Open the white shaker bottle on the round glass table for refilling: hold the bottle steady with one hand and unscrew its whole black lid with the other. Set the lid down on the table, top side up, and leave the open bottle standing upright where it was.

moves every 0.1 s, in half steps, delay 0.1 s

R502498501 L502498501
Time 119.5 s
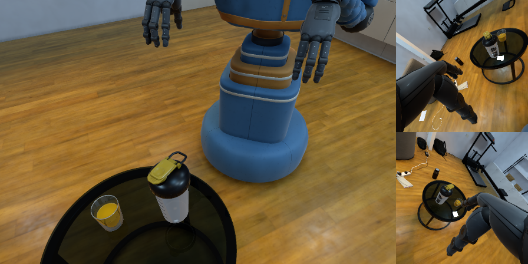C543 R484564417500600500465500406096t517487622i529606624m506607625r482607621e475566497 L567578392500600500535500594096t517513622i529394623m506393625r482393621e628572454

R502500501 L502500501
R502508501e502512496 L502508501e494510504
R501520503e502524496 L499520502e489522508
R500532500e501534494 L499530502e487534507
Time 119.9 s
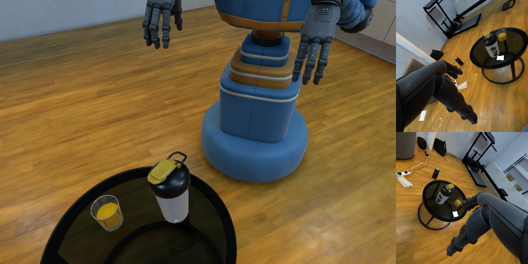C543 R484566417500600500465500406096t517487622i529606624m506607625r482607621e476567497 L568579392500600500535500594096t517513622i529394623m506393625r482393621e628573455

R499544497503500499500e499542493 L502536501e490540506
R499560497505500498500e499546497 L502546501e494542508
R499572497508500497500e503546504 L502552501500500500500e497542510
R501568498e503544504 L501548503e496540509
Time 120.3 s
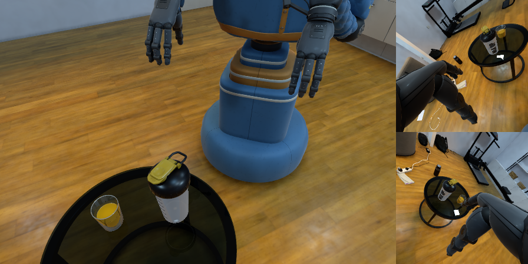C543 R484578417501600503465503406096t517487622i529606624m506607625r482607621e476576497 L567590392501600500535499594096t517513622i529394623m506393625r482393621e626581457

R501558498505500498500e498544499 L501542503e494540504
R500554500505500498500e498544495 L500538500500500500500e493540501
R500554500505500498500e500544496 L500540500e493540501
R500552500505500498500e498544495 L502538501e493540501
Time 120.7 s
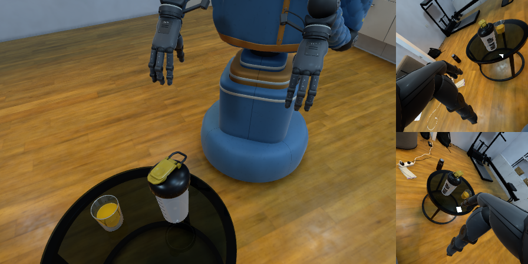C543 R484593416503600508465508407096t517487622i529606623m506607625r482607621e476586498 L567600391501600501535499594096t517513622i529394623m506393625r482393621e625590459

R500554500505500498500e498544495 L502542501503500499500e494540499
R501556498505500498500e500542496 L502550501e496540498
R501554498505500498500e498542495 L500550500505500498500e497540496
R500554500505500498500e498542495 L501552503505500498500e496538496
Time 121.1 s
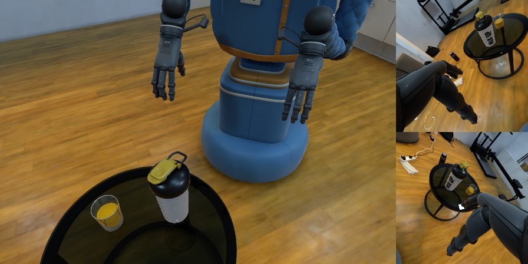C543 R484605416504599512465513407096t517487622i529606623m506607625r482607621e476595497 L568610392501600503535497593096t517513622i529394623m506393625r482393621e625599460

R500558500506500496500e499542497 L502554501505500498500e497540496
R500554500506500496500e498542495 L502552501505500498500e496540494
R502552501505500498500e498542495 L500552500505500498500e496538494
R502552501505500498500e498542495 L499552502505500498500e496538496
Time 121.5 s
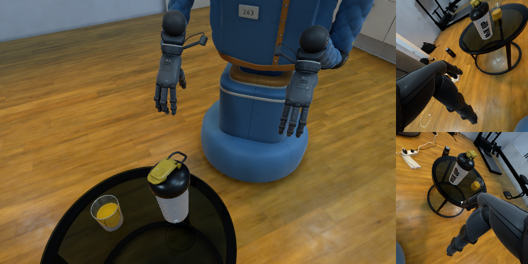C543 R483618416507598517466518408096t517487622i529606623m506607625r482607621e475605496 L568622392503600507535492593096t517513622i529394623m506393625r482393621e625607459

R502556501505500498500e500542496 L501554503506500496500e496538496
R500556500505500498500e500542496 L501554503506500496500e497538496
R501554503506500496500e498542495 L501552503507500499500e498538495
R501554503508500497500e498542495 L501554503507500499500e497538496
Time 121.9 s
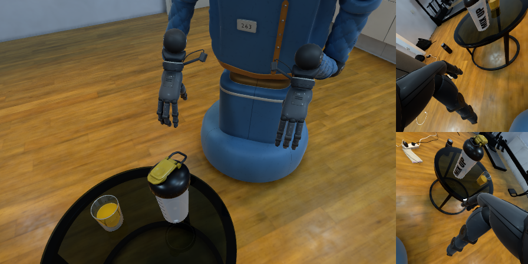C543 R484631416508597521466522409096t517487622i529606623m506607625r482607621e475614496 L568635392505599512535487593096t517513622i529394623m506393625r482393621e624615459

R501554503507500499500e498540495 L503554504506500496500e497536496
R501548503505500498500e498540495 L503546504506500496500e496536496
R501536503504500497500e498540490 L501534503e495538493
R502522501503500499500e498530490 L501522503503500499500e495528493
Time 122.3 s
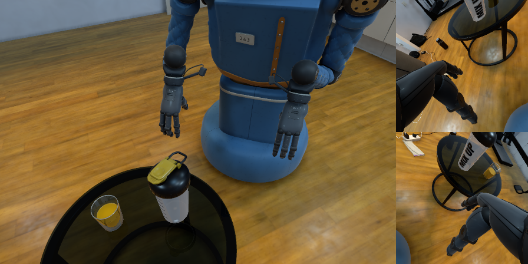C543 R484642417510596526466528410096t517487622i529606623m506607625r482607621e475622495 L568646393507598517535482592096t517513622i529394623m506393625r482393621e624623458

R502508501
hold
hold
hold
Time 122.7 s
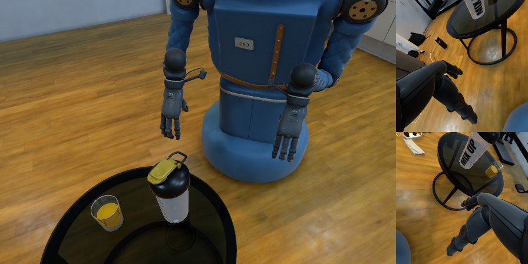C543 R484644417510596526466528410096t517487622i529606624m506607625r482607621e475626494 L568648393507598518535481592096t517513622i529394623m506393625r482393621e623627458

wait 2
Rt500497499i500504498m500501499
Rt500490495i501512494m500508496r500504498
Rt500482490i502518488m500514491r499508495
Rt500480487i502520486m500516489r498518488
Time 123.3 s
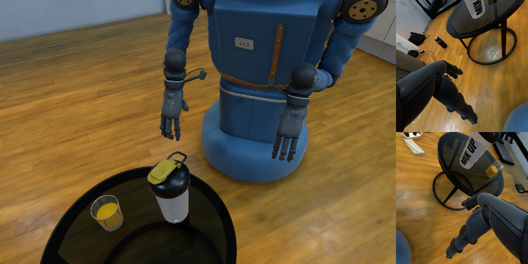C543 R484644417510596527466528410096t517481619i530610622m506611622r482609620e475626494 L568648393507598518535481592096t517513622i529394623m506393625r482393621e624626458

Ri502515487m500516488r498519486
Rt500492493
Rm500507494r499508493
hold
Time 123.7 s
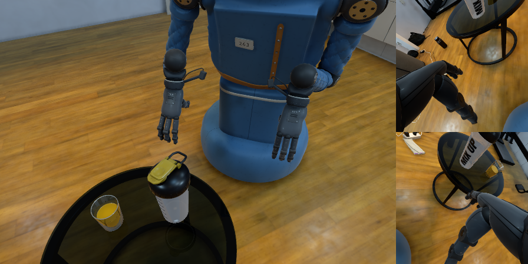C543 R484644417510596527466528410096t517464608i532629607m506629610r480628606e475626494 L568648393507598518535481592096t517513622i529394623m506393625r482393621e624626458

R501498498 L498498499499500502500
R497490479500508500500 L483496480501498507500e500512464
R496480455500518500500 L466494461504498515500e500520428
R496472442497524501500 L459490448504498520500e502522411
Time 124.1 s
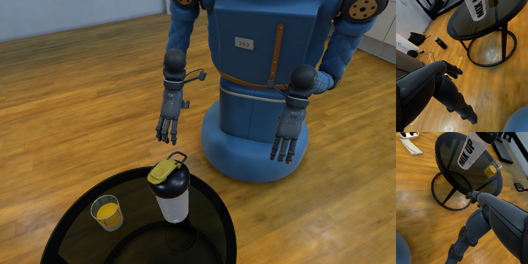C543 R483643413511596526463528412096t517464607i532630607m506631607r480631604e475627492 L565648390503598518535482592096t517513622i529394623m506393625r482393621e624627455

R497464438496526503500e497508413 L455486446504496522500e501516409
R501458440494522504500e414474417 L458486450504496520500e503508419
R502462461495518502500e340430431 L468488461501496516500e504502439
R497472483497518501500e349418444 L474490471502498514500e502502456
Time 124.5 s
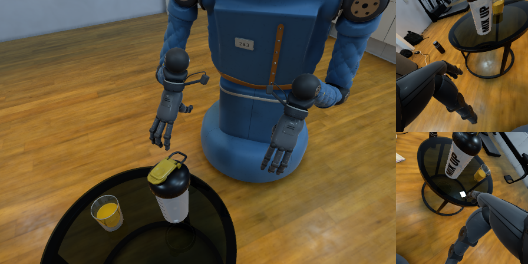C543 R483636400514597521448525419096t517464607i532630607m506631607r479631604e469627473 L555646379489597521535484592096t517513622i529394623m506393625r482393621e624631436

R497474487497518501500e396424448 L479492476503498513500e501500462
R501470485496518503500e425428444 L479492474501498512500e500498464
R501468485496516503500e437428444 L479490476501498512500e500498464
R503466481496518503500e442418437 L476490472501498512500e502496461
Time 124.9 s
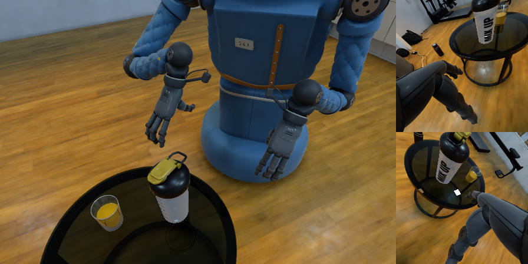C543 R483630396514598517436522426096t517463607i532630607m506631607r479631604e444610461 L550644373479595522535486593096t517513622i529394623m506393625r482393621e625631428

R504460479496524504500e447402427 L471492468502498514500e502494456
R504456479495526506500e458392423 L470490467504498515500e503494454
R502456479493528505500e472394426 L470490467504498515500e497494461
R501454471493530505500e487394424 L465490462503496517500e486498470
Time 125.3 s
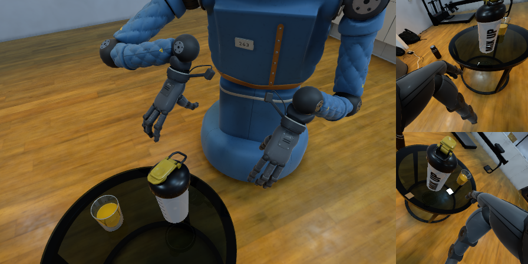C543 R484622392512599511424516437096t517463607i532630607m506631607r479631604e433589445 L543643366470592524535487593096t517513622i529394623m506393625r482393621e625630418

R501452458493536510500e506390416 L458488454503496521500e485494463
R503452445494540513500e526390412 L452488449503496526500e486490457
R503450432494546513500e544394412 L445486441505494530500e481490457
R502450420495554513500e560402416 L437486435505494534500e479488453
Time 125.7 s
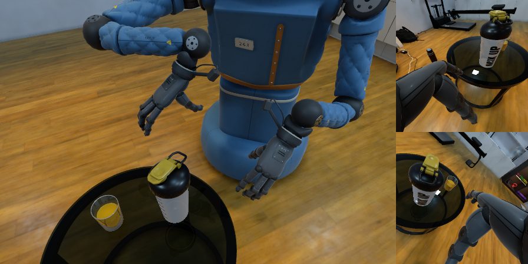C543 R484613381506600503408507461096t517463607i532630607m506631607r479631604e434566427 L533641355454585525534491594096t517513622i529394623m506393625r482393621e622628410

R502454411496560512500e572414424 L431484432506492541500e475486456
R501460409499562506500e580428435 L429486433506492546500e476486459
R499470412499558502500e582442445 L435490443506492546500e479486462
R499478417499554502500e583456450 L445494454508492542500e484488470
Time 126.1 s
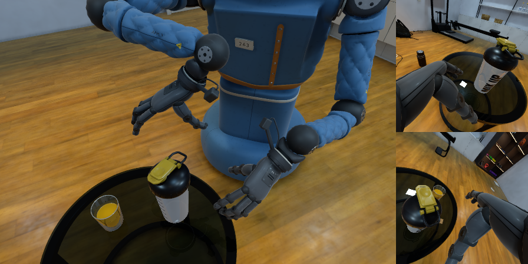C543 R483605362500600501400500506096t517463607i532630607m506631607r479631604e448546411 L516637340429565527532496595096t517513622i529394623m506393625r482393621e617625401

R498484423497550501500e585478455 L456496467507492539500e484490478
R497490429497546501500e582506461 L466498478506492537500e493490483
R498494441498540499500 L477500488504494531500e499492484
R499498453498532499500 L485502495503494526500e500494487
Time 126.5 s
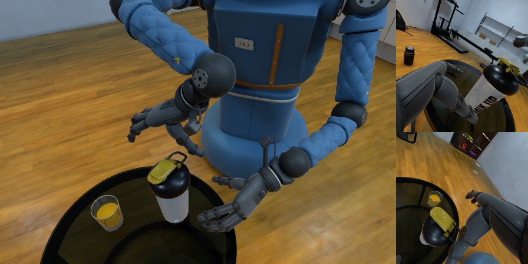C543 R483602345500600500409500542096t517463607i532630607m506631607r479631604e466540402 L507636333412541526527499596096t517513622i529394623m506393625r482393621e615623395

R498498468497522501500 L491502500502496519500e499496493
R498496486499512502500 Le498498495
hold
L498496504500500500500
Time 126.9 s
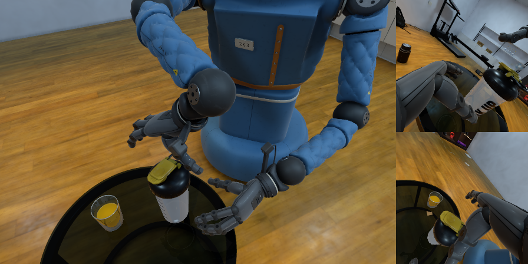C543 R483602339500600501416500554096t517463607i532630607m506631607r479631604e478544397 L505637333408531524525500597096t517513622i529394623m506393625r482393621e616622394

hold
L501496503
L501496503
R499496506
R499494506
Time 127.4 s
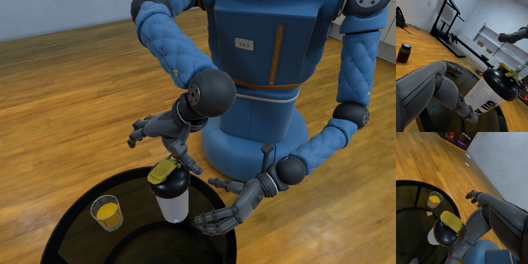C543 R483602339500600500416500554096t517463607i532630607m506631607r479631604e478544397 L505637333408531524525500597096t517513622i529394623m506393625r482393621e616622394

hold
hold
hold
R502512505t500504503i499495504m500496504r500496504 L483500507
R502526505t500507507i499489509m500490509r501490508 L467506512
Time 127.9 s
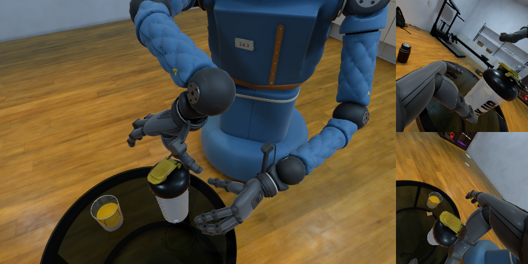C543 R483602339500600500416500554096t517463607i532630607m506631607r479631604e477544397 L505637333408531524525500597096t517513622i529394623m506393625r482393621e615622394

R500536504t500512509i499488510m500488510r501488510e502538501 L455510518
R502538505i499492506m500489508r501489508e502544501 L451512518
R501540507t500504503i499494504m500494504r501495504e504540500 L446512518
R500538504t500501501m500497502r500497502 L446512518
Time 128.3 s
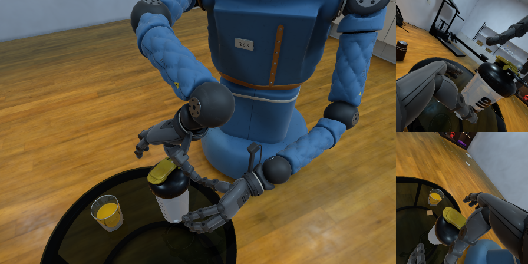C543 R483610340500600500416500554096t517473615i530618616m506619617r481619614e477550397 L496640336408531524526500597096t517513622i529394623m506393625r482393621e608623395

R500534504 L453512517
R501528503t500501500 L460510513
R501522503t500503500 L468506511
R501516503t500502501i500498501m500498501 L478504509
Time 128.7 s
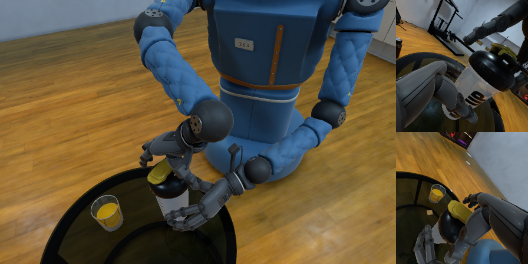C543 R483618340500600500416500554096t517475616i530615618m506617619r481616615e477555397 L485643338408531524526500597096t517513622i529394623m506393625r482393621e598621396

Rt500502500i500500499m500499500 L488500505
R500500504i500501500
Ri500501500m500501500
Rm500501500
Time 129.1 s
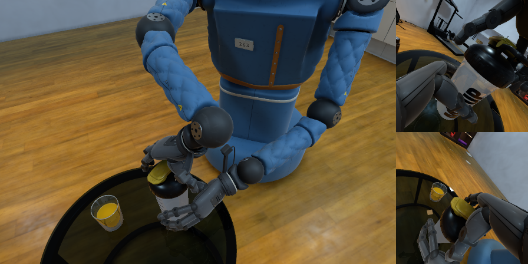C543 R483620340500600500416500554096t517478617i530615618m506615619r481616615e478557397 L482644339408531524525500597096t517513622i529394623m506393625r482393621e595621395

hold
hold
L502492505
L502490505
hold
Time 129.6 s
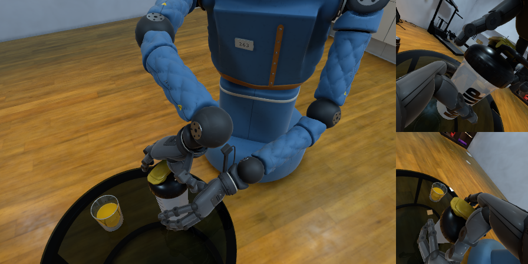C543 R483620340500600500416500554096t517479617i530615619m506616619r481616615e478557397 L482644339408531524525500597096t517513622i529394623m506393625r482393621e595621396

hold
hold
R502496501t500504503i499493504m500495503r501495503 L500494504t500496501i500504501m500505500r500505500
hold
R504498502i499493504m500495503 L502494505i500504501m500505500r500505500
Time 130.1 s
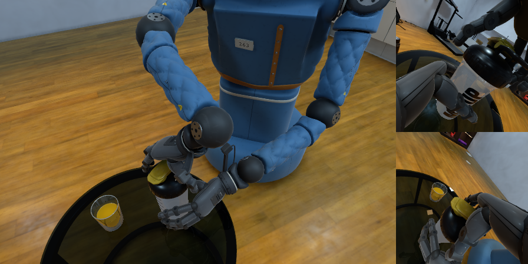C543 R484620340500600500416500554096t517480618i530612620m506614621r481614617e478557397 L482644340408531524525500597096t517511623i529396624m506395625r482396621e595621396

Rt499500500i499493503m500495503r500495503 Lt500494501i499506500m500505500r500505500
R502496501t500498498i500499500m500495502 Lt500492501m500505500r500505500
R502496501t500501500i500499500m500494501r500495502 Li500499500m500505500r500505500
Rt500505503m500494501r500495501 Lt500495500i500497500m500505500r500505500
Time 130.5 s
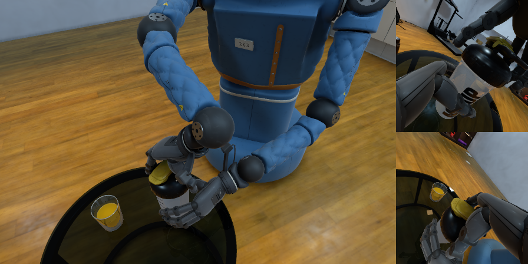C543 R484620339500600500416499554096t517482619i529607623m506608624r482609620e479557397 L482643340408531524525500597085t517503624i528402624m506402625r483402621e595621397

Rt500503502r500495501 Lt500502500m500505500r500505500
Rt500504502i500501500m500499500r501494500 Lm500505500r500505500
Rt500505502r500495500 L500496504m500505500r500505500
Rr500495500 Lt500493501i500504501m500501500r500501500
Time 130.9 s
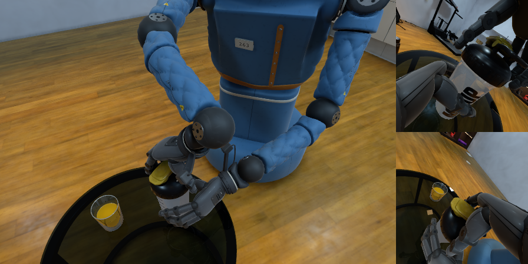C543 R484620339500600500416500554096t517486621i529609622m506605624r482602621e479557397 L482643340408531524525500597085t517504624i529399625m506407625r483407621e595621397

Ri500499500r500495500 Lt500478501i499512502m500505500r500503500
Rt500503501r500495500 Lt501465499i499519503m500508500r500504500
Rr500495500 Lt501465498i499520502m500511499r500506500
Rt500505501i500495502m500497501r500504500 Lt501466497m500512499r500507500
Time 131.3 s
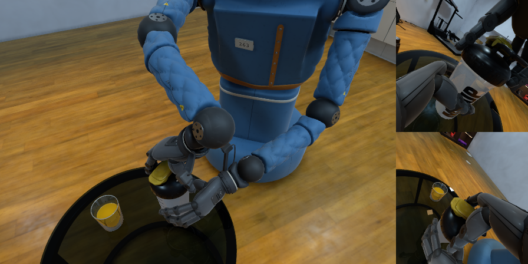C543 R484620339500600500416500554096t517490623i529608622m506605624r483595621e479557397 L482643340408531524525500597077t517498624i528403625m506407625r483408621e595621397

Rt500518503i499488504m500492501 Li499519501m500512499
Rt500531504i499481505m500488501 Lr500507500
Rt500533503i499480505m500487501 Li499516501
Rt501535502i498477505m500484500r500499500
R500498504500498500500i498477505r500496500
R500498504500492500500i498477505
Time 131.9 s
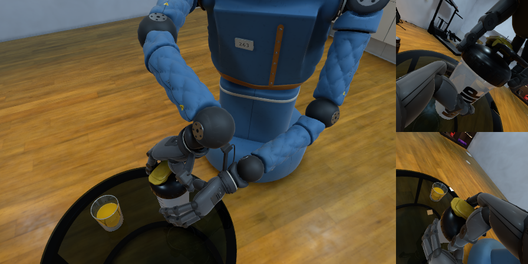C543 R484620339500600500416500554095t516493624i529606623m506604624r483600621e479557397 L482644340408531524525500597075t517498624i528406625m506408624r483409621e595621397

R500496504500484500500i498477505
R500496504500474500500
R500496504500468500500
R500496504500460500500t495536502i499477505
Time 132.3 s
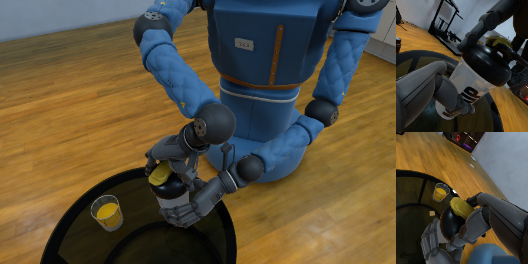C543 R484620340500600500411500546095t521493624i529606624m506603624r483596621e476556398 L482644340408531523524500597075t518498624i528406625m506408624r483409621e595622398

R502496505500452500500e466482510
R500496504500444500500t490536502i499478505
R500496504501436498500i499478505 Li500514502r500505501
R499496506501424498500t491537502i499478505
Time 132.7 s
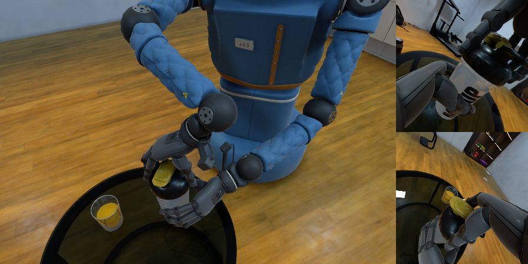C543 R484620340499600500401499517095t522492624i529606624m506602625r483596621e469552400 L482644340407531521522501597075t518499624i528406625m506408624r483409620e594622399

R497496505500414500500t496537502i499479504e437474531 Li500514502r500507501
R497496505500406500500t500537503i499479505
R496496504502402501500t502537503i499479504
R494496504503400499500t503537503i499480504e430484550
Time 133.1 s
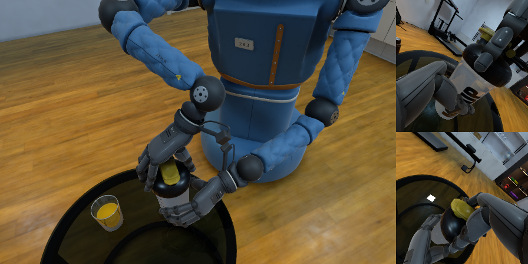C543 R483620340500600499410499457096t513492623i529605624m506603625r483596621e455547407 L482644340408531523525501597075t516499624i528405625m506408624r483409621e595621398

R495496502503400499500t504537503i499481504
R496496503500400500500e440492553
R496496503498402499500
R496496503498416499500e467492535
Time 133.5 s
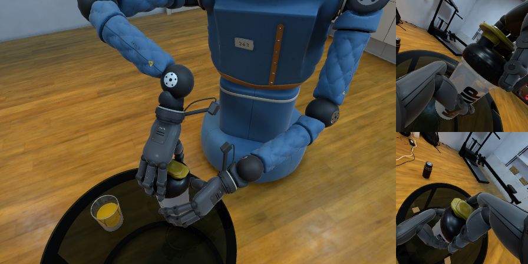C543 R483620341500600501464501407095t515492623i529605624m506603624r483596621e441544418 L482644340408531524525501597075t516499624i528405625m506408624r483409621e595621397

R497496501500430500500e487480518
R497496501500436500500i499479505
R497496501500442500500
R497496501500450500500
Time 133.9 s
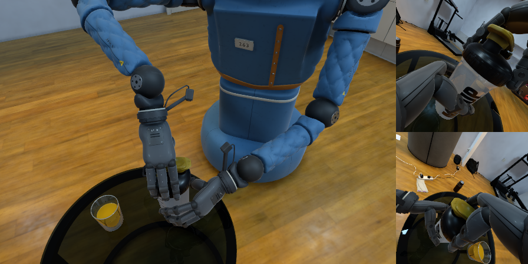C543 R483620341500600501520501402095t515493624i529606623m506604624r483596621e436540424 L482644340408531524525501597076t516499624i528405625m506408624r483409621e595622397

R498496499499452502500 Lt502466498i500515502r500506500
R498496499499452502500t503535503i499478505m500484501e492558503 Li500515502r500506500
R499496502500448500500e495582502 Li500516502r500506500
R499496502500442500500e504586496 Li500516501
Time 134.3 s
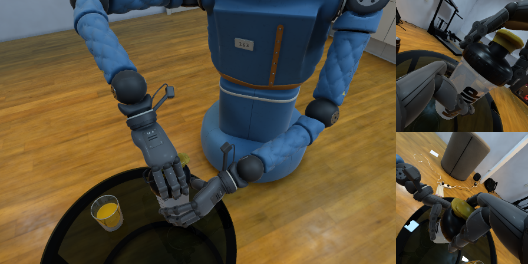C543 R483619340500600500555500416096t516493623i529606624m506603624r483596621e434546425 L482644340408531524525500597076t516499624i528404625m506408624r483409621e595622397

R499498502500440500500 Li500516501r500507500
R501498503500442500500 Li500515501r500507500
R501496503499446502500 Lt503465498i500514502r500507500
R501498503499458502500 Li500513502r500507500
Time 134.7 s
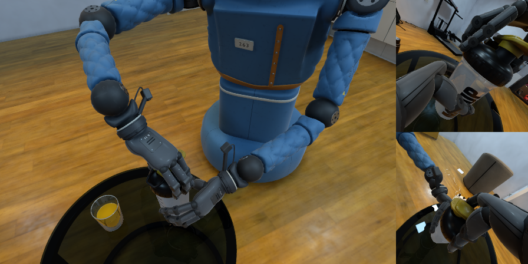C543 R482619340501600500585499447096t516492623i529605624m506603625r483596621e436559423 L482644340408531524525501597075t516499624i528406625m506408624r483409621e595622397

R501498503499470502500 Li500514502r500507500
R501498503499484502500 Li500515501r500507500
Rt504536502i499480504m499485500 Li500515501r500507500
Li500515501r500507500
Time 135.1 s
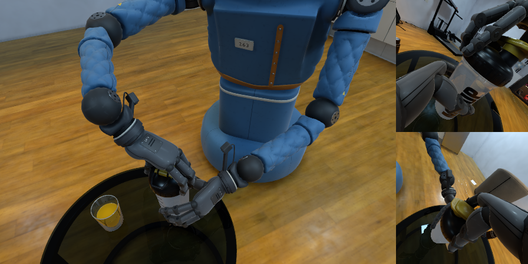C543 R482619340501600500595499467096t516492623i529605624m506603625r483596621e440561419 L482644340408531524525501597076t516499624i528405625m506408624r483409621e595622397

Li500513502r500507500
Rt502525503i499486504m499488501 Li500513502r500507500
R499496502t500506502i500496502m500496501 Li500514502r500507500
R498496504t500499500i500499500m500500501r500501500 Li500515501r500507500
Rt500499500i500501500m500501500r500502500 Li500515501r500507500
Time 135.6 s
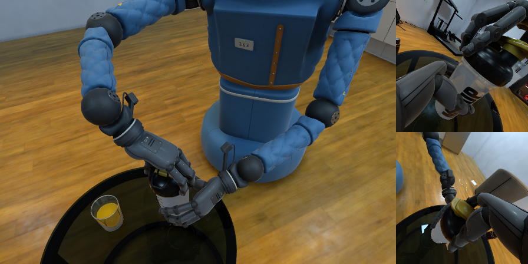C543 R482619340500600500595500468096t516491623i529607623m506604625r483596621e440561419 L482644340408531524525501597076t516499624i528405625m506408624r483409621e595622397

R498498504t500499500i500502499m500502500r500503500 Li500515501r500507500
Rt500499500i500505498m500502499r500503500 Li500513502r500507500
Rt500494498i501506496m500506497r499508500 Li500513502r500507500
Rt501486493i501512491m500509494r498516495 Li500513502r499507500
R499494502t501482491i502516485m500518487r498519492 Li500515501r499507500
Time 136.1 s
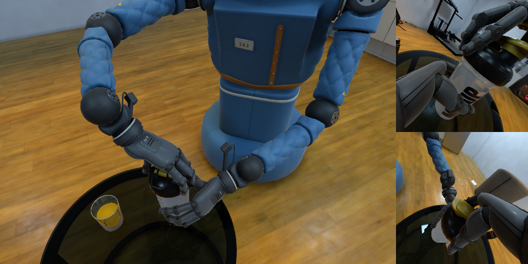C543 R482619341500600500595500468096t516489622i530611621m506608624r483601621e440561419 L482644340408531524525501597076t517499624i528405625m506408624r483409621e595622397

R499482502t501486493i502514487m500513492r499513493 Li500515501r499507500
R500468500i501506495m500507496r499509494 Li500515501r499507500
R502456501500502500500i500499503 Lt503465498i500514502r499507500
R503450504500512500500i499495505 Li500513502r499507500
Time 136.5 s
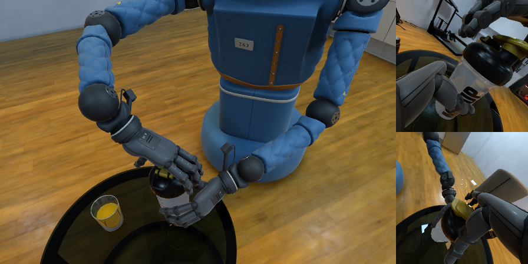C543 R481617341500600500595500468096t517472614i531626609m506624614r481618614e440560419 L482644340408531524525500597075t517499624i528406625m506408624r483409621e595621397

R503450504500540500500 Li500514502r499507501
R503458504500566500500e468456533 Li500515502r499507501
R503474504500568500500e475440528 Li500515501r499507500
R504488502500562500500e490432515 Li500515501r499506500
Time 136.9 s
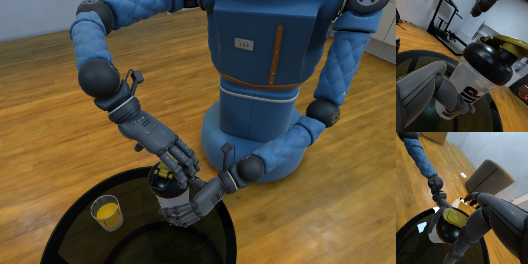C543 R481607341500600500582500443096t517470614i531622613m506623615r480622611e434552424 L482644340408531524525500597076t517499624i528405625m506408624r483409621e595621397

R504496502500560500500e504426504 Li500515501r499506500
R503494504500558500500 Li501514502r499507500
R504496504501556498500 Li501513502r499507500
R505500503501554498500 Li501514502r499507500
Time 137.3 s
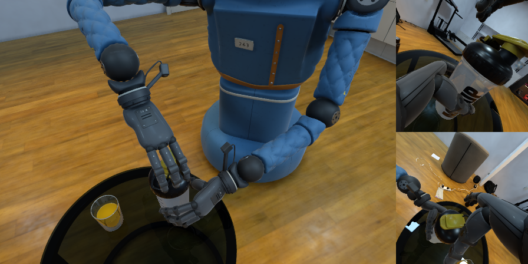C543 R482605341499600500548500413096t517470614i531622613m506623615r480622611e433536428 L482644340408531524525500597075t517498624i528406625m506408624r483409621e595621397

R505498503500554500500 Li501515502r499507500
R504496502500558500500 Li501515502r499507500
R504496500500568500500 Li501515501r499507500
R504496500498574499500 Lt502466497i501515501r499507500
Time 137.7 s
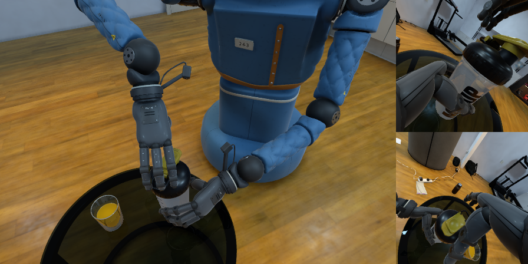C543 R482606342500600501509501400096t517470614i531622613m506623615r480622611e436531426 L482644340408531524525500597076t518499624i528405625m506408624r483409621e595621397

R504496500498584499500e542498456 Li501515501r499507500
R504498500500596500500 Li501513502r499507500
R505496498500604500500e576504433 Lt501466498i501513502r499507500
R505498498500606500500 Li501514502r499507500
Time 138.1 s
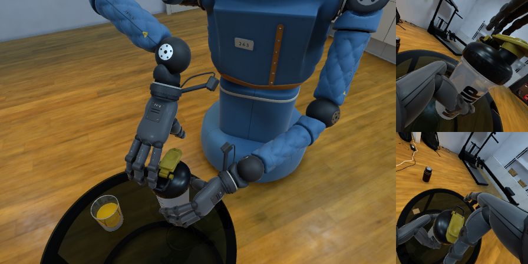C543 R483605341500600500448500415096t517470614i531622613m506623615r480622611e445530417 L482644340408531524525500597075t518498624i528405625m506408624r483409621e595621397

R505498498502606501500e584520439 Li501515502r499507500
R504500500502604501500 Li501515502r499507500
R504502500500598500500 Li501514502r499507500
R502510501500590500500 Li501514502r499507500
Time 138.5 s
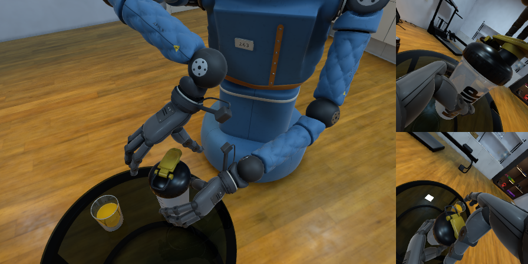C543 R483606340500600500402500478096t517470614i531622613m506623615r480622611e462533405 L482644340408531524525500597076t517499624i528405625m506408624r483409621e595621397

R502510501500576500500e562542471 Li501515502r499507500
R500506500500560500500e552534477 Li501515502r499507500
R500500500500536500500 Li501515502r499507500
R501502503500514500500 Li501515502r499507500
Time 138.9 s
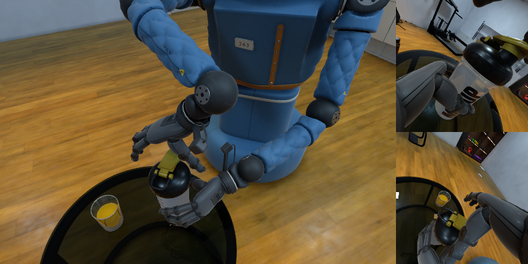C543 R483608340500600500407500536096t517470614i531622613m506623615r480622611e474540399 L482644340408531524525500597076t517499624i528404625m506408624r483409621e595621397

R501496503 Li501515502r499507500
Li501515502r499507501
Li501515502r499507501
Li501515502r499507500
R499502502t500504502i500497503m500496503r500497503 Li501515502r499506500
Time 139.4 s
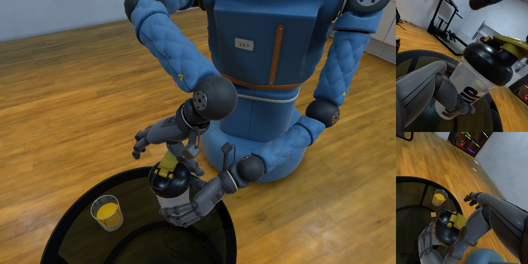C543 R484608340500600500409500542096t517470614i531622613m506623615r480622611e475542398 L482644340408531524525500597076t517499624i528404625m506408624r483409621e595622397

R499518502t500506503i499496504m500495504r500496503 Li501515502m499511500r499506500
R501534503t500505502i499495504m500495504r501495504 Li501515502m499511500r499506500
R501542503i499492504m500494503r501494504 Li501515501m499511499r499506500
R501538503i499492504m500494503r501495503 Li501515501m499511499r499506500
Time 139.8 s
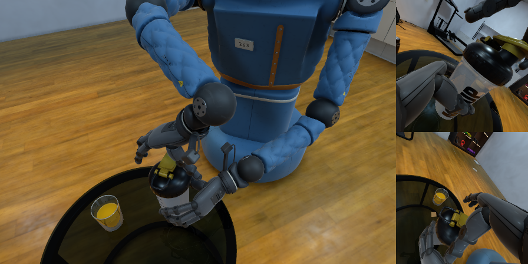C543 R483612340500600500409500542096t517475616i530618617m506619618r481618614e475544398 L482644340408531524525500597076t517499624i528404625m506408625r483409621e595622397

R501528503i499494504m500494504r501494503 Li501514501m499511499r499506500
R499516502t500502500m500496503r501495503 Li501513501m499511499r499507500
Rt500504502i499495503m500495503r500496503 Li502513501m499511499r499507500
R501498503t500505502i499493503m500494502r500496502 Lt503466498i502513502m499511499r499507500
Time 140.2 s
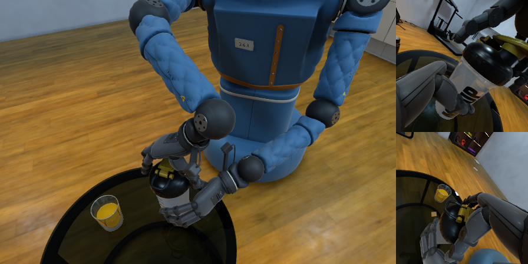C543 R483619340500600500409500542096t517477617i530611621m506612622r482612618e476549397 L482644340408531524525500597075t517498624i528406625m506408625r483409621e595622397

R504496502t500504502i499493503m500494502r501495502 Li502513502m499511499r499507500
R504496502t500505503i499495502m500495501r501494501e507516499 Li502513502m499511499r499507500
R504496502t500504503i500501500m500496501e505518498 Li502514501m499511499r499507500
R504498502t500505503i500501500m500495500r500495500 Li502514501m499511499r499507500
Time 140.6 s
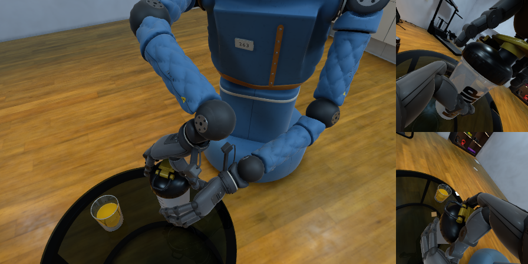C543 R484619340500600500409500542096t517482619i529605624m506605625r482606621e476550398 L482643340408531524525500597075t517498624i528405625m506408625r483409621e596621397

Rt500507503m500495500r500495500 Li502514501m499511499r499507500
Rt499506502m500501500r500495500 Li502513502m499511499r499507500
Rt500501500m500501500r500495500 Lt502466498i502512502m499511499r499507500
Rt500508502i500495502m500496500r500499500 Li502513502m499511499r499507500
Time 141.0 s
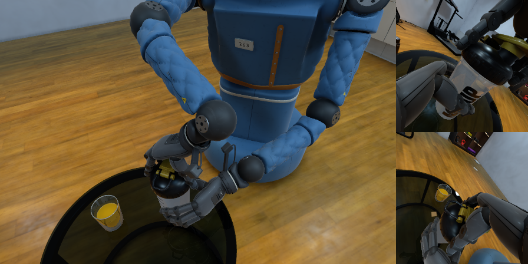C543 R484620340500600500409500542096t517488622i529607623m506603625r483600621e476550397 L482643340408530524525500597075t517498624i528406625m506408625r483409621e596622397

Rt500521505i499487504m500490501 Li502514501m499511499r499507500
Rt501535505i499480505m500486501 Li502514501m499511499r499507500
Rt501535504i499480504 Li502513501m499511499r499507500
Rt501536504i498478505m500484500r500498500 Li502513502m499511499r499507500
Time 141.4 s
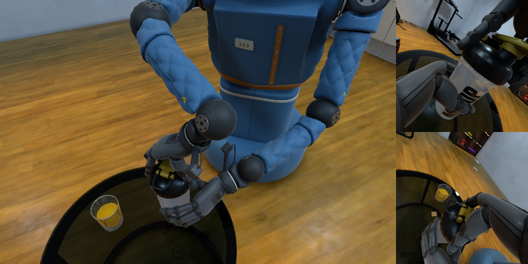C543 R484619340500600500409500542096t517491623i529605624m506603625r483598621e476550397 L482644340408531524525500597075t517498624i528406625m506408625r483409621e596622397

Rt501535503 Li502512502m499511499r499507500
R501498503500494500500 Li502513502m499511499r499507500
R500498504500478500500 Li502513501m499511499r499507500
R501496507500460500500 Li502514501m499511499r499507500
R501496507500444500500 Li502513501m499511499r499507500
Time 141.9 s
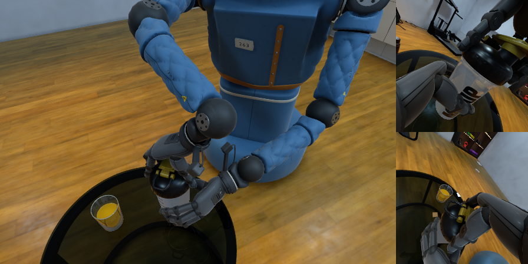C543 R484619340500600500407500536096t517491623i529605624m506602625r483597621e474549398 L482644340408531524525500597075t517498624i528405625m506408625r483409621e595622397

R502496505500430500500e455472518 Li502512502m499511499r499507500
R499496506500414500500 Li502512502m499511499r499507500
R497496505502404501500 Li502512502m499511499r499507501
R496496504502400501500e430474541 Li502513501m499511499r499507501
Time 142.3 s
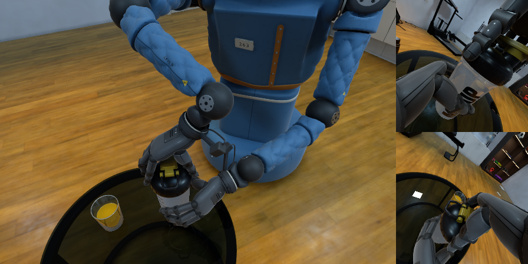C543 R484619340500600499401500485096t517491623i529605624m506602625r483597621e463543402 L482643340408531524525501597075t517498624i528405625m506408625r483409621e595622397

R494496504500400500500 Li502513501m499511499r498507500
R495496502500400500500e433486549 Li502513501m499511499r498506500
R496496500500400500500 Li502512502r498506500
R496496503499398502500e444496550 Li502512502m499512499r498507500
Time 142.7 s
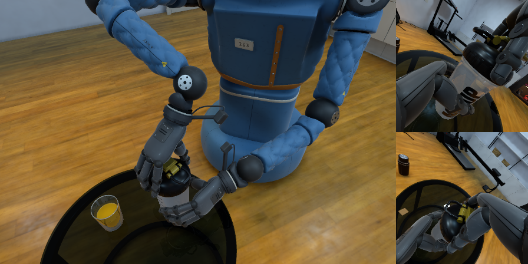C543 R483619341500600500431500428096t517490623i529604624m506602625r483597621e448538412 L482644340408531524525501597075t516498624i528406625m506408625r483409621e595622397

R496494503499404502500t503535503 Li502512502m499512500r498507500
R496496503499424502500 Li502513501m499511499r498507500
R499496502500440500500e489494512 Li502513501m499511499r498507500
R499496502500446500500 Li502513502m499511499r498507500
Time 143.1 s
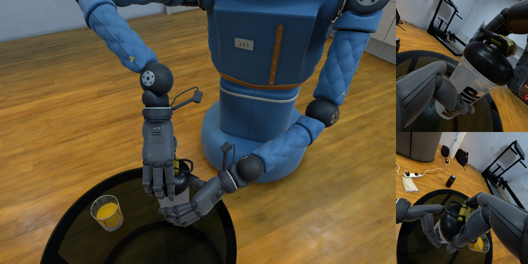C543 R483619341500600500501500400096t517491623i529604624m506602625r483597621e438537421 L482644340408531524525501597075t516498624i528405625m506408625r483409621e595621397

R499496502500448500500 Li502512502m499511499r498507501
R497496501500452500500 Li502512501m499511499r498507501
R499496502499456502500e486548506 Li502513501m499511499r498507500
R499496502499456502500e480574508 Li502513501m499511499r498506500
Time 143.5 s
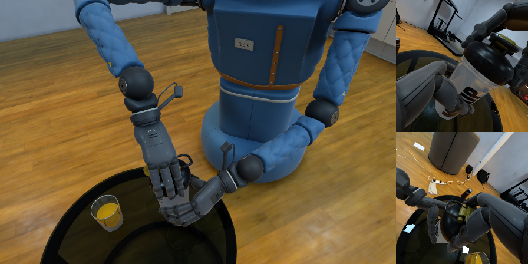C543 R483619341500600501539500408096t518491623i529604624m506602625r483597621e437536423 L482643340408531524525501597075t516499624i528405625m506408625r483409621e595622397

R499496502500454500500e487582504 Lt504465498i503512502m499511499r498506500
R499498502500446500500e499584497 Li503512502m499511499r498507500
R498496504500436500500e513586487 Li503512501m499511499r498507500
R498496504500432500500e529574474 Li503513501m499511499r498507500
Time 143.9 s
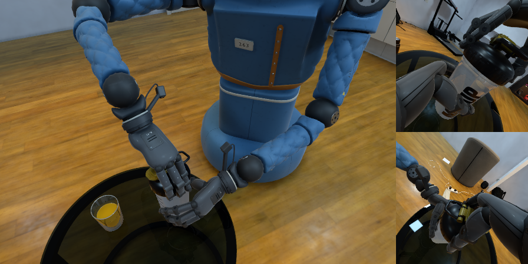C543 R483619340500600500569500428096t518491623i529604624m506602625r483597621e434551425 L482644340408531524525501597075t517498624i528405625m506408625r483409621e595622397

R499498502500434500500 Li503513501m499511499r498507501
R501498503499442502500 Li503512501m499511499r498507501
R503498504499454502500 Li503512502m499511499r498507501
R501494503499468502500 Li503512502m499511499r498506500
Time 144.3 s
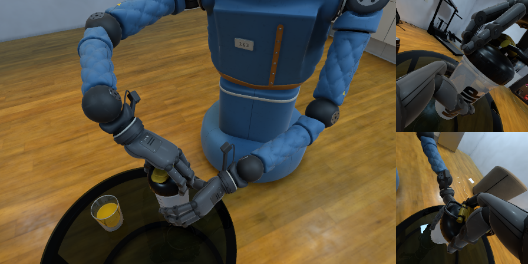C543 R482619340501600500595499468096t517491623i529604624m506602625r483597621e440562419 L482644340408531524525501597075t517498624i528406625m506408625r483409621e595621397

R499492502 Li503512502m499511499r498506500
R501488503 Li503513501m499511499r498506500
R501484503 Li503513501m499511499r498506500
R499486502 Li503513501m499511499r498507500
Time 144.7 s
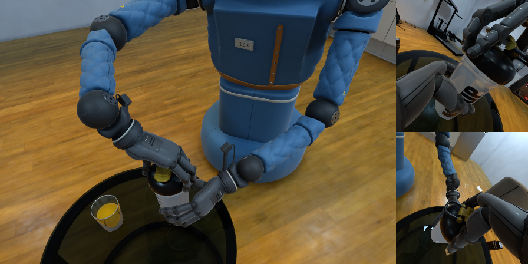C543 R482618341500600500598500482096t516491623i529604624m506602625r483597621e443562416 L482644340408531524525501597075t517498624i528405625m506408625r483409621e595621397

R499492502 Li503512502m499512499r498507500
Li503512502m499512499r498507501
Lt501466497i503513502m499512499r498507501
R501496503 Li503514501m499512499r498507501
R501488503 Lt501481500i502508501m499507500r499504500
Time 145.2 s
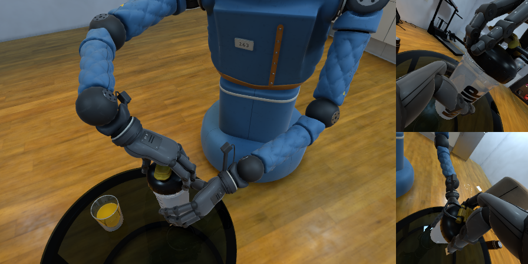C543 R482616340500600500598500481095t517491623i529603625m506602625r483597621e443561416 L482644340408531524525501597075t518498624i528404625m506408625r483409621e595621397

R498472504 Lt500498500i500501500m500501500r500501500
R488462510 Lt500501500i500498500m500499500r500499500
R475464519500502500500 Lt500501500i500498500m500498500r500498500
R461472528500506500500i499482503m499485500e473486522 Lt500501501i500497501m500498500r500497500
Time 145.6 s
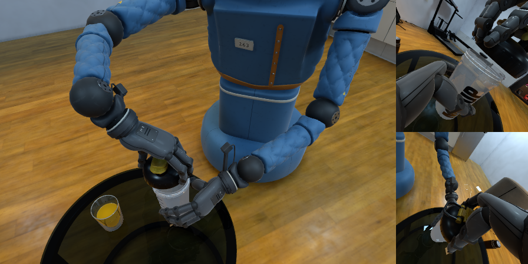C543 R480611342500600500598500481095t517491623i529603625m506601625r483597621e442559417 L482644340408531524525500597079t518501623i528403625m506407625r483408621e595621397

R446484536500508500500e464490536 Lt500501501i500497501m500497500r500497500
R434494543500512500500e460498545 Lt500507500i501494499m500491500r499490500
R425498547500518500500e456504556 Lt500511497i501495498m500488500
R424510549500522500500e458508562 Lt501510497i501495498r499492500
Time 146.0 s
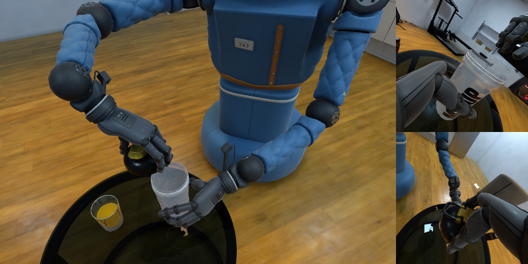C543 R467609350500600500596500473095t517490623i529602625m506601625r483597621e433557426 L482644340408531524525500597093t517508623i529396624m506401625r483401621e595621397

R428532549503524499500e465516561 L501494498t501507497i500496498r499494500
R442556540503524499500e477526551 L509492496
R461578525500526500500e487534534 L528486494t500499500i500498499
R476590517499524502500e496538521 L547480490t499497501
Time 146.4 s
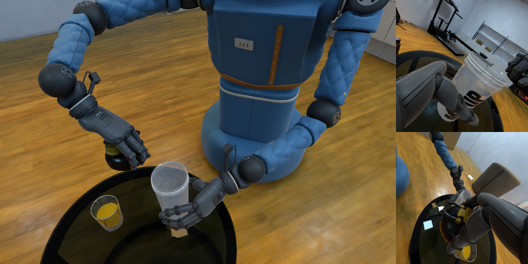C543 R453618359501600500590500456095t517490623i529602625m506601625r483597621e424560440 L484643339408531524525500597096t518517620i529396624m506394625r482393621e596621396

R485592512499520502500e504540511 L563476487
R488586510500516500500t504535503m499486500e507540504 L573468483t499498501
R491580509500510500500e511540496 L583462481
R493570505499506502500e513538491 L583458481
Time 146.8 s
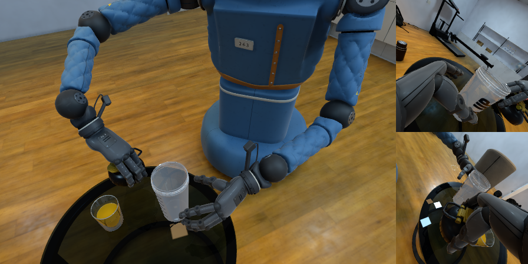C543 R449639361501600501582500443095t517490623i529602625m506601625r483597621e424567445 L498638336408531524525500597096t517513621i529398625m506394625r482393621e607623396

R496558504e515534488 L572452485
R498550504e516530486 L555454489
R501542503 L536458496
R502532501 L521466499
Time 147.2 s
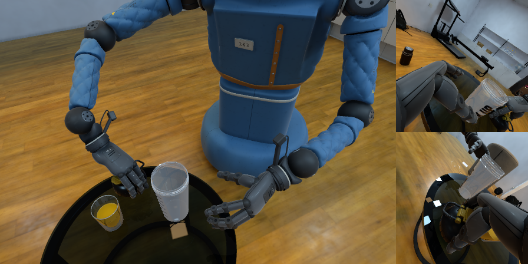C543 R448652362500600500581500442095t518490623i529602625m506600625r483597621e426574444 L512629332408531524525500597096t517513622i529398625m506394625r482393621e620623395

R502524501 L508482502
R502514501 L504494500
hold
Rt502536504i499484504m499487500
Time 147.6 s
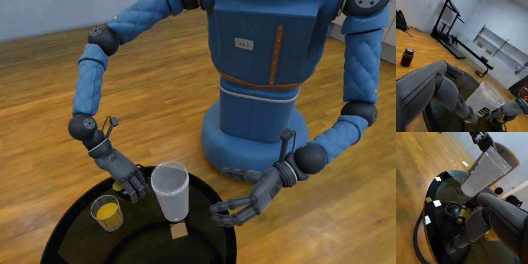C543 R448657361500600500581500442095t518490623i529602625m506600625r483597621e428578443 L514626332408531524525500597096t517513622i529398625m506394625r482393621e622622395

hold
hold
hold
hold
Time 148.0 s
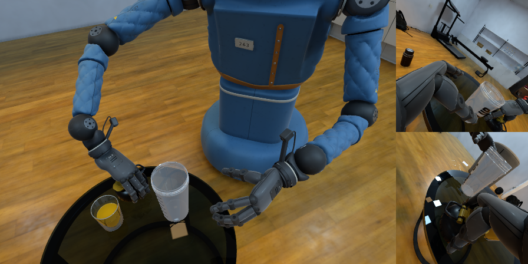C543 R448657361500600500581500442095t518490623i529602625m506601625r483597621e428578442 L514626332408531524525500597096t517513622i529398625m506394625r482393621e622622395

hold
L498498499
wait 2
L501496503
hold
Rt501531504i500485503m499487500
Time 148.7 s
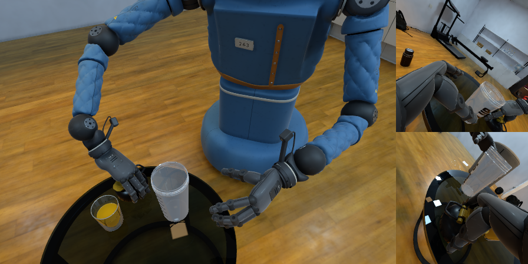C543 R448657361500600500581500442095t517490623i529603625m506601625r483597621e428578442 L514626332408531524525500597096t517513622i529398625m506394625r482393621e622622395

Rt500514503i500493502m499494500
R500502504t500499500i500501500m500500501
Rm500501500r500501500
Rt501499500i500501500m500501500r500502500
Rt501499500i500502500m500502500r500503500
Rt501498499i500504498m500504499r500505500
Rt500492495i501509495m500510496r499514497
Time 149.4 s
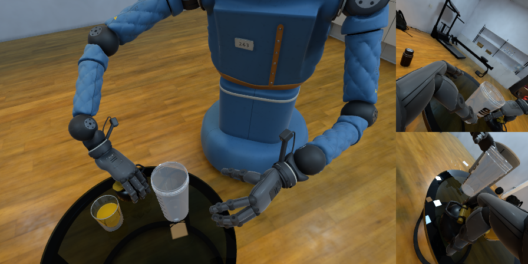C543 R448657361500600500582500442096t518487622i529605624m506603625r483598621e428578443 L514626332408531524525500597096t517513622i529398625m506394625r482393621e622622395

R502496501t499484492i502515490m500512494r499515495
Rt499485493i502520485m500512493r498516492
R502494501t499491496i501509492m500510494r499512493
R502482501t500498499i500503498m500506496
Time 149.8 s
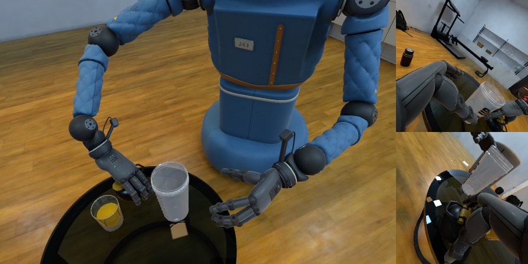C543 R448657362500600500582500442096t517473616i530618616m506615620r481614616e428578443 L514626332408531524525500597096t517513622i529398625m506394625r482393621e622622395

R501464503i500498502
R501446503
R502434501
R499422502e487462504
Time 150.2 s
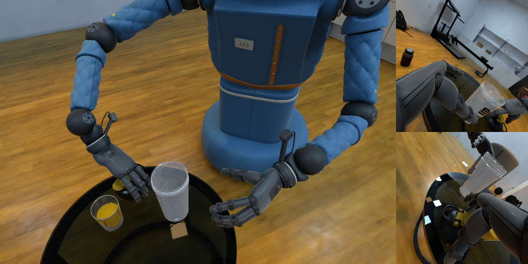C543 R448651362500600500582500442096t517472615i531621614m506621616r481621612e426575444 L514626332408531524525500597096t517513622i529398625m506394625r482393621e622622395

R498410504e486456506
R495406506e486460511
R489408508e489468512
R484418510e492470512
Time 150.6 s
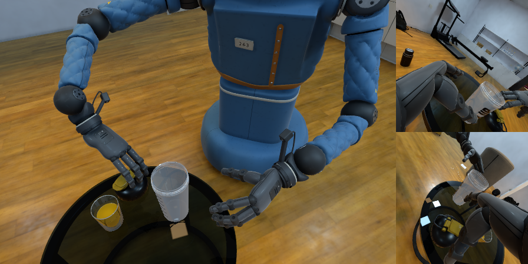C543 R447633362499600500582500442096t517472615i531620614m506621616r481622612e422565448 L514626332408531524525500597096t517513622i529398625m506394625r482393621e622622395

R482428513
R482446513
R483458512
R489474508
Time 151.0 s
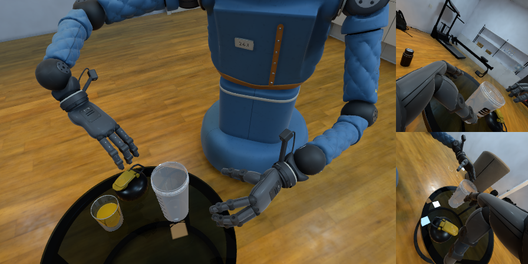C543 R443618365500600500581500442096t517472615i531620614m506621616r481622612e420559452 L514626332408531524525500597096t517513622i529398625m506394625r482393621e622622395

R498488504
hold
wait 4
R504496500
hold
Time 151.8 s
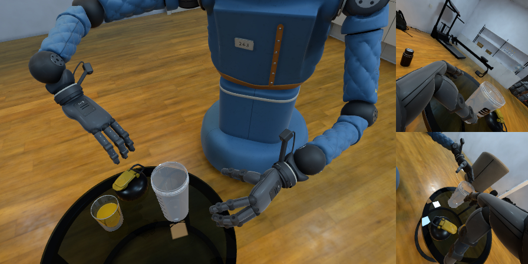C543 R441615365500600500582500442096t517472615i531620614m506621616r481622612e420558453 L514626332408531524525500597096t517513622i529398625m506394625r482393621e622622395

hold
hold
hold
hold
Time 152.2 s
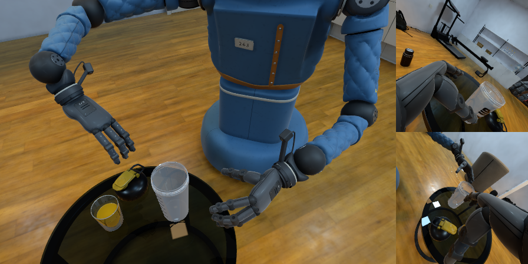C543 R442615365500600500582500442096t517472615i531620614m506621616r481622612e420558453 L514626332408531524525500597096t517513622i529398625m506394625r482393621e622622395

hold
hold
hold
hold
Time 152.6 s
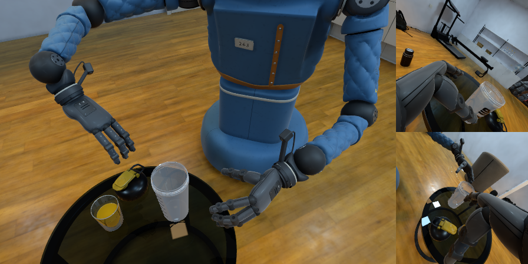C543 R442615365500600500582500442096t517472615i531620614m506621616r481622612e420558453 L514626332408531524525500597096t517513622i529398625m506394625r482393621e622622395

done
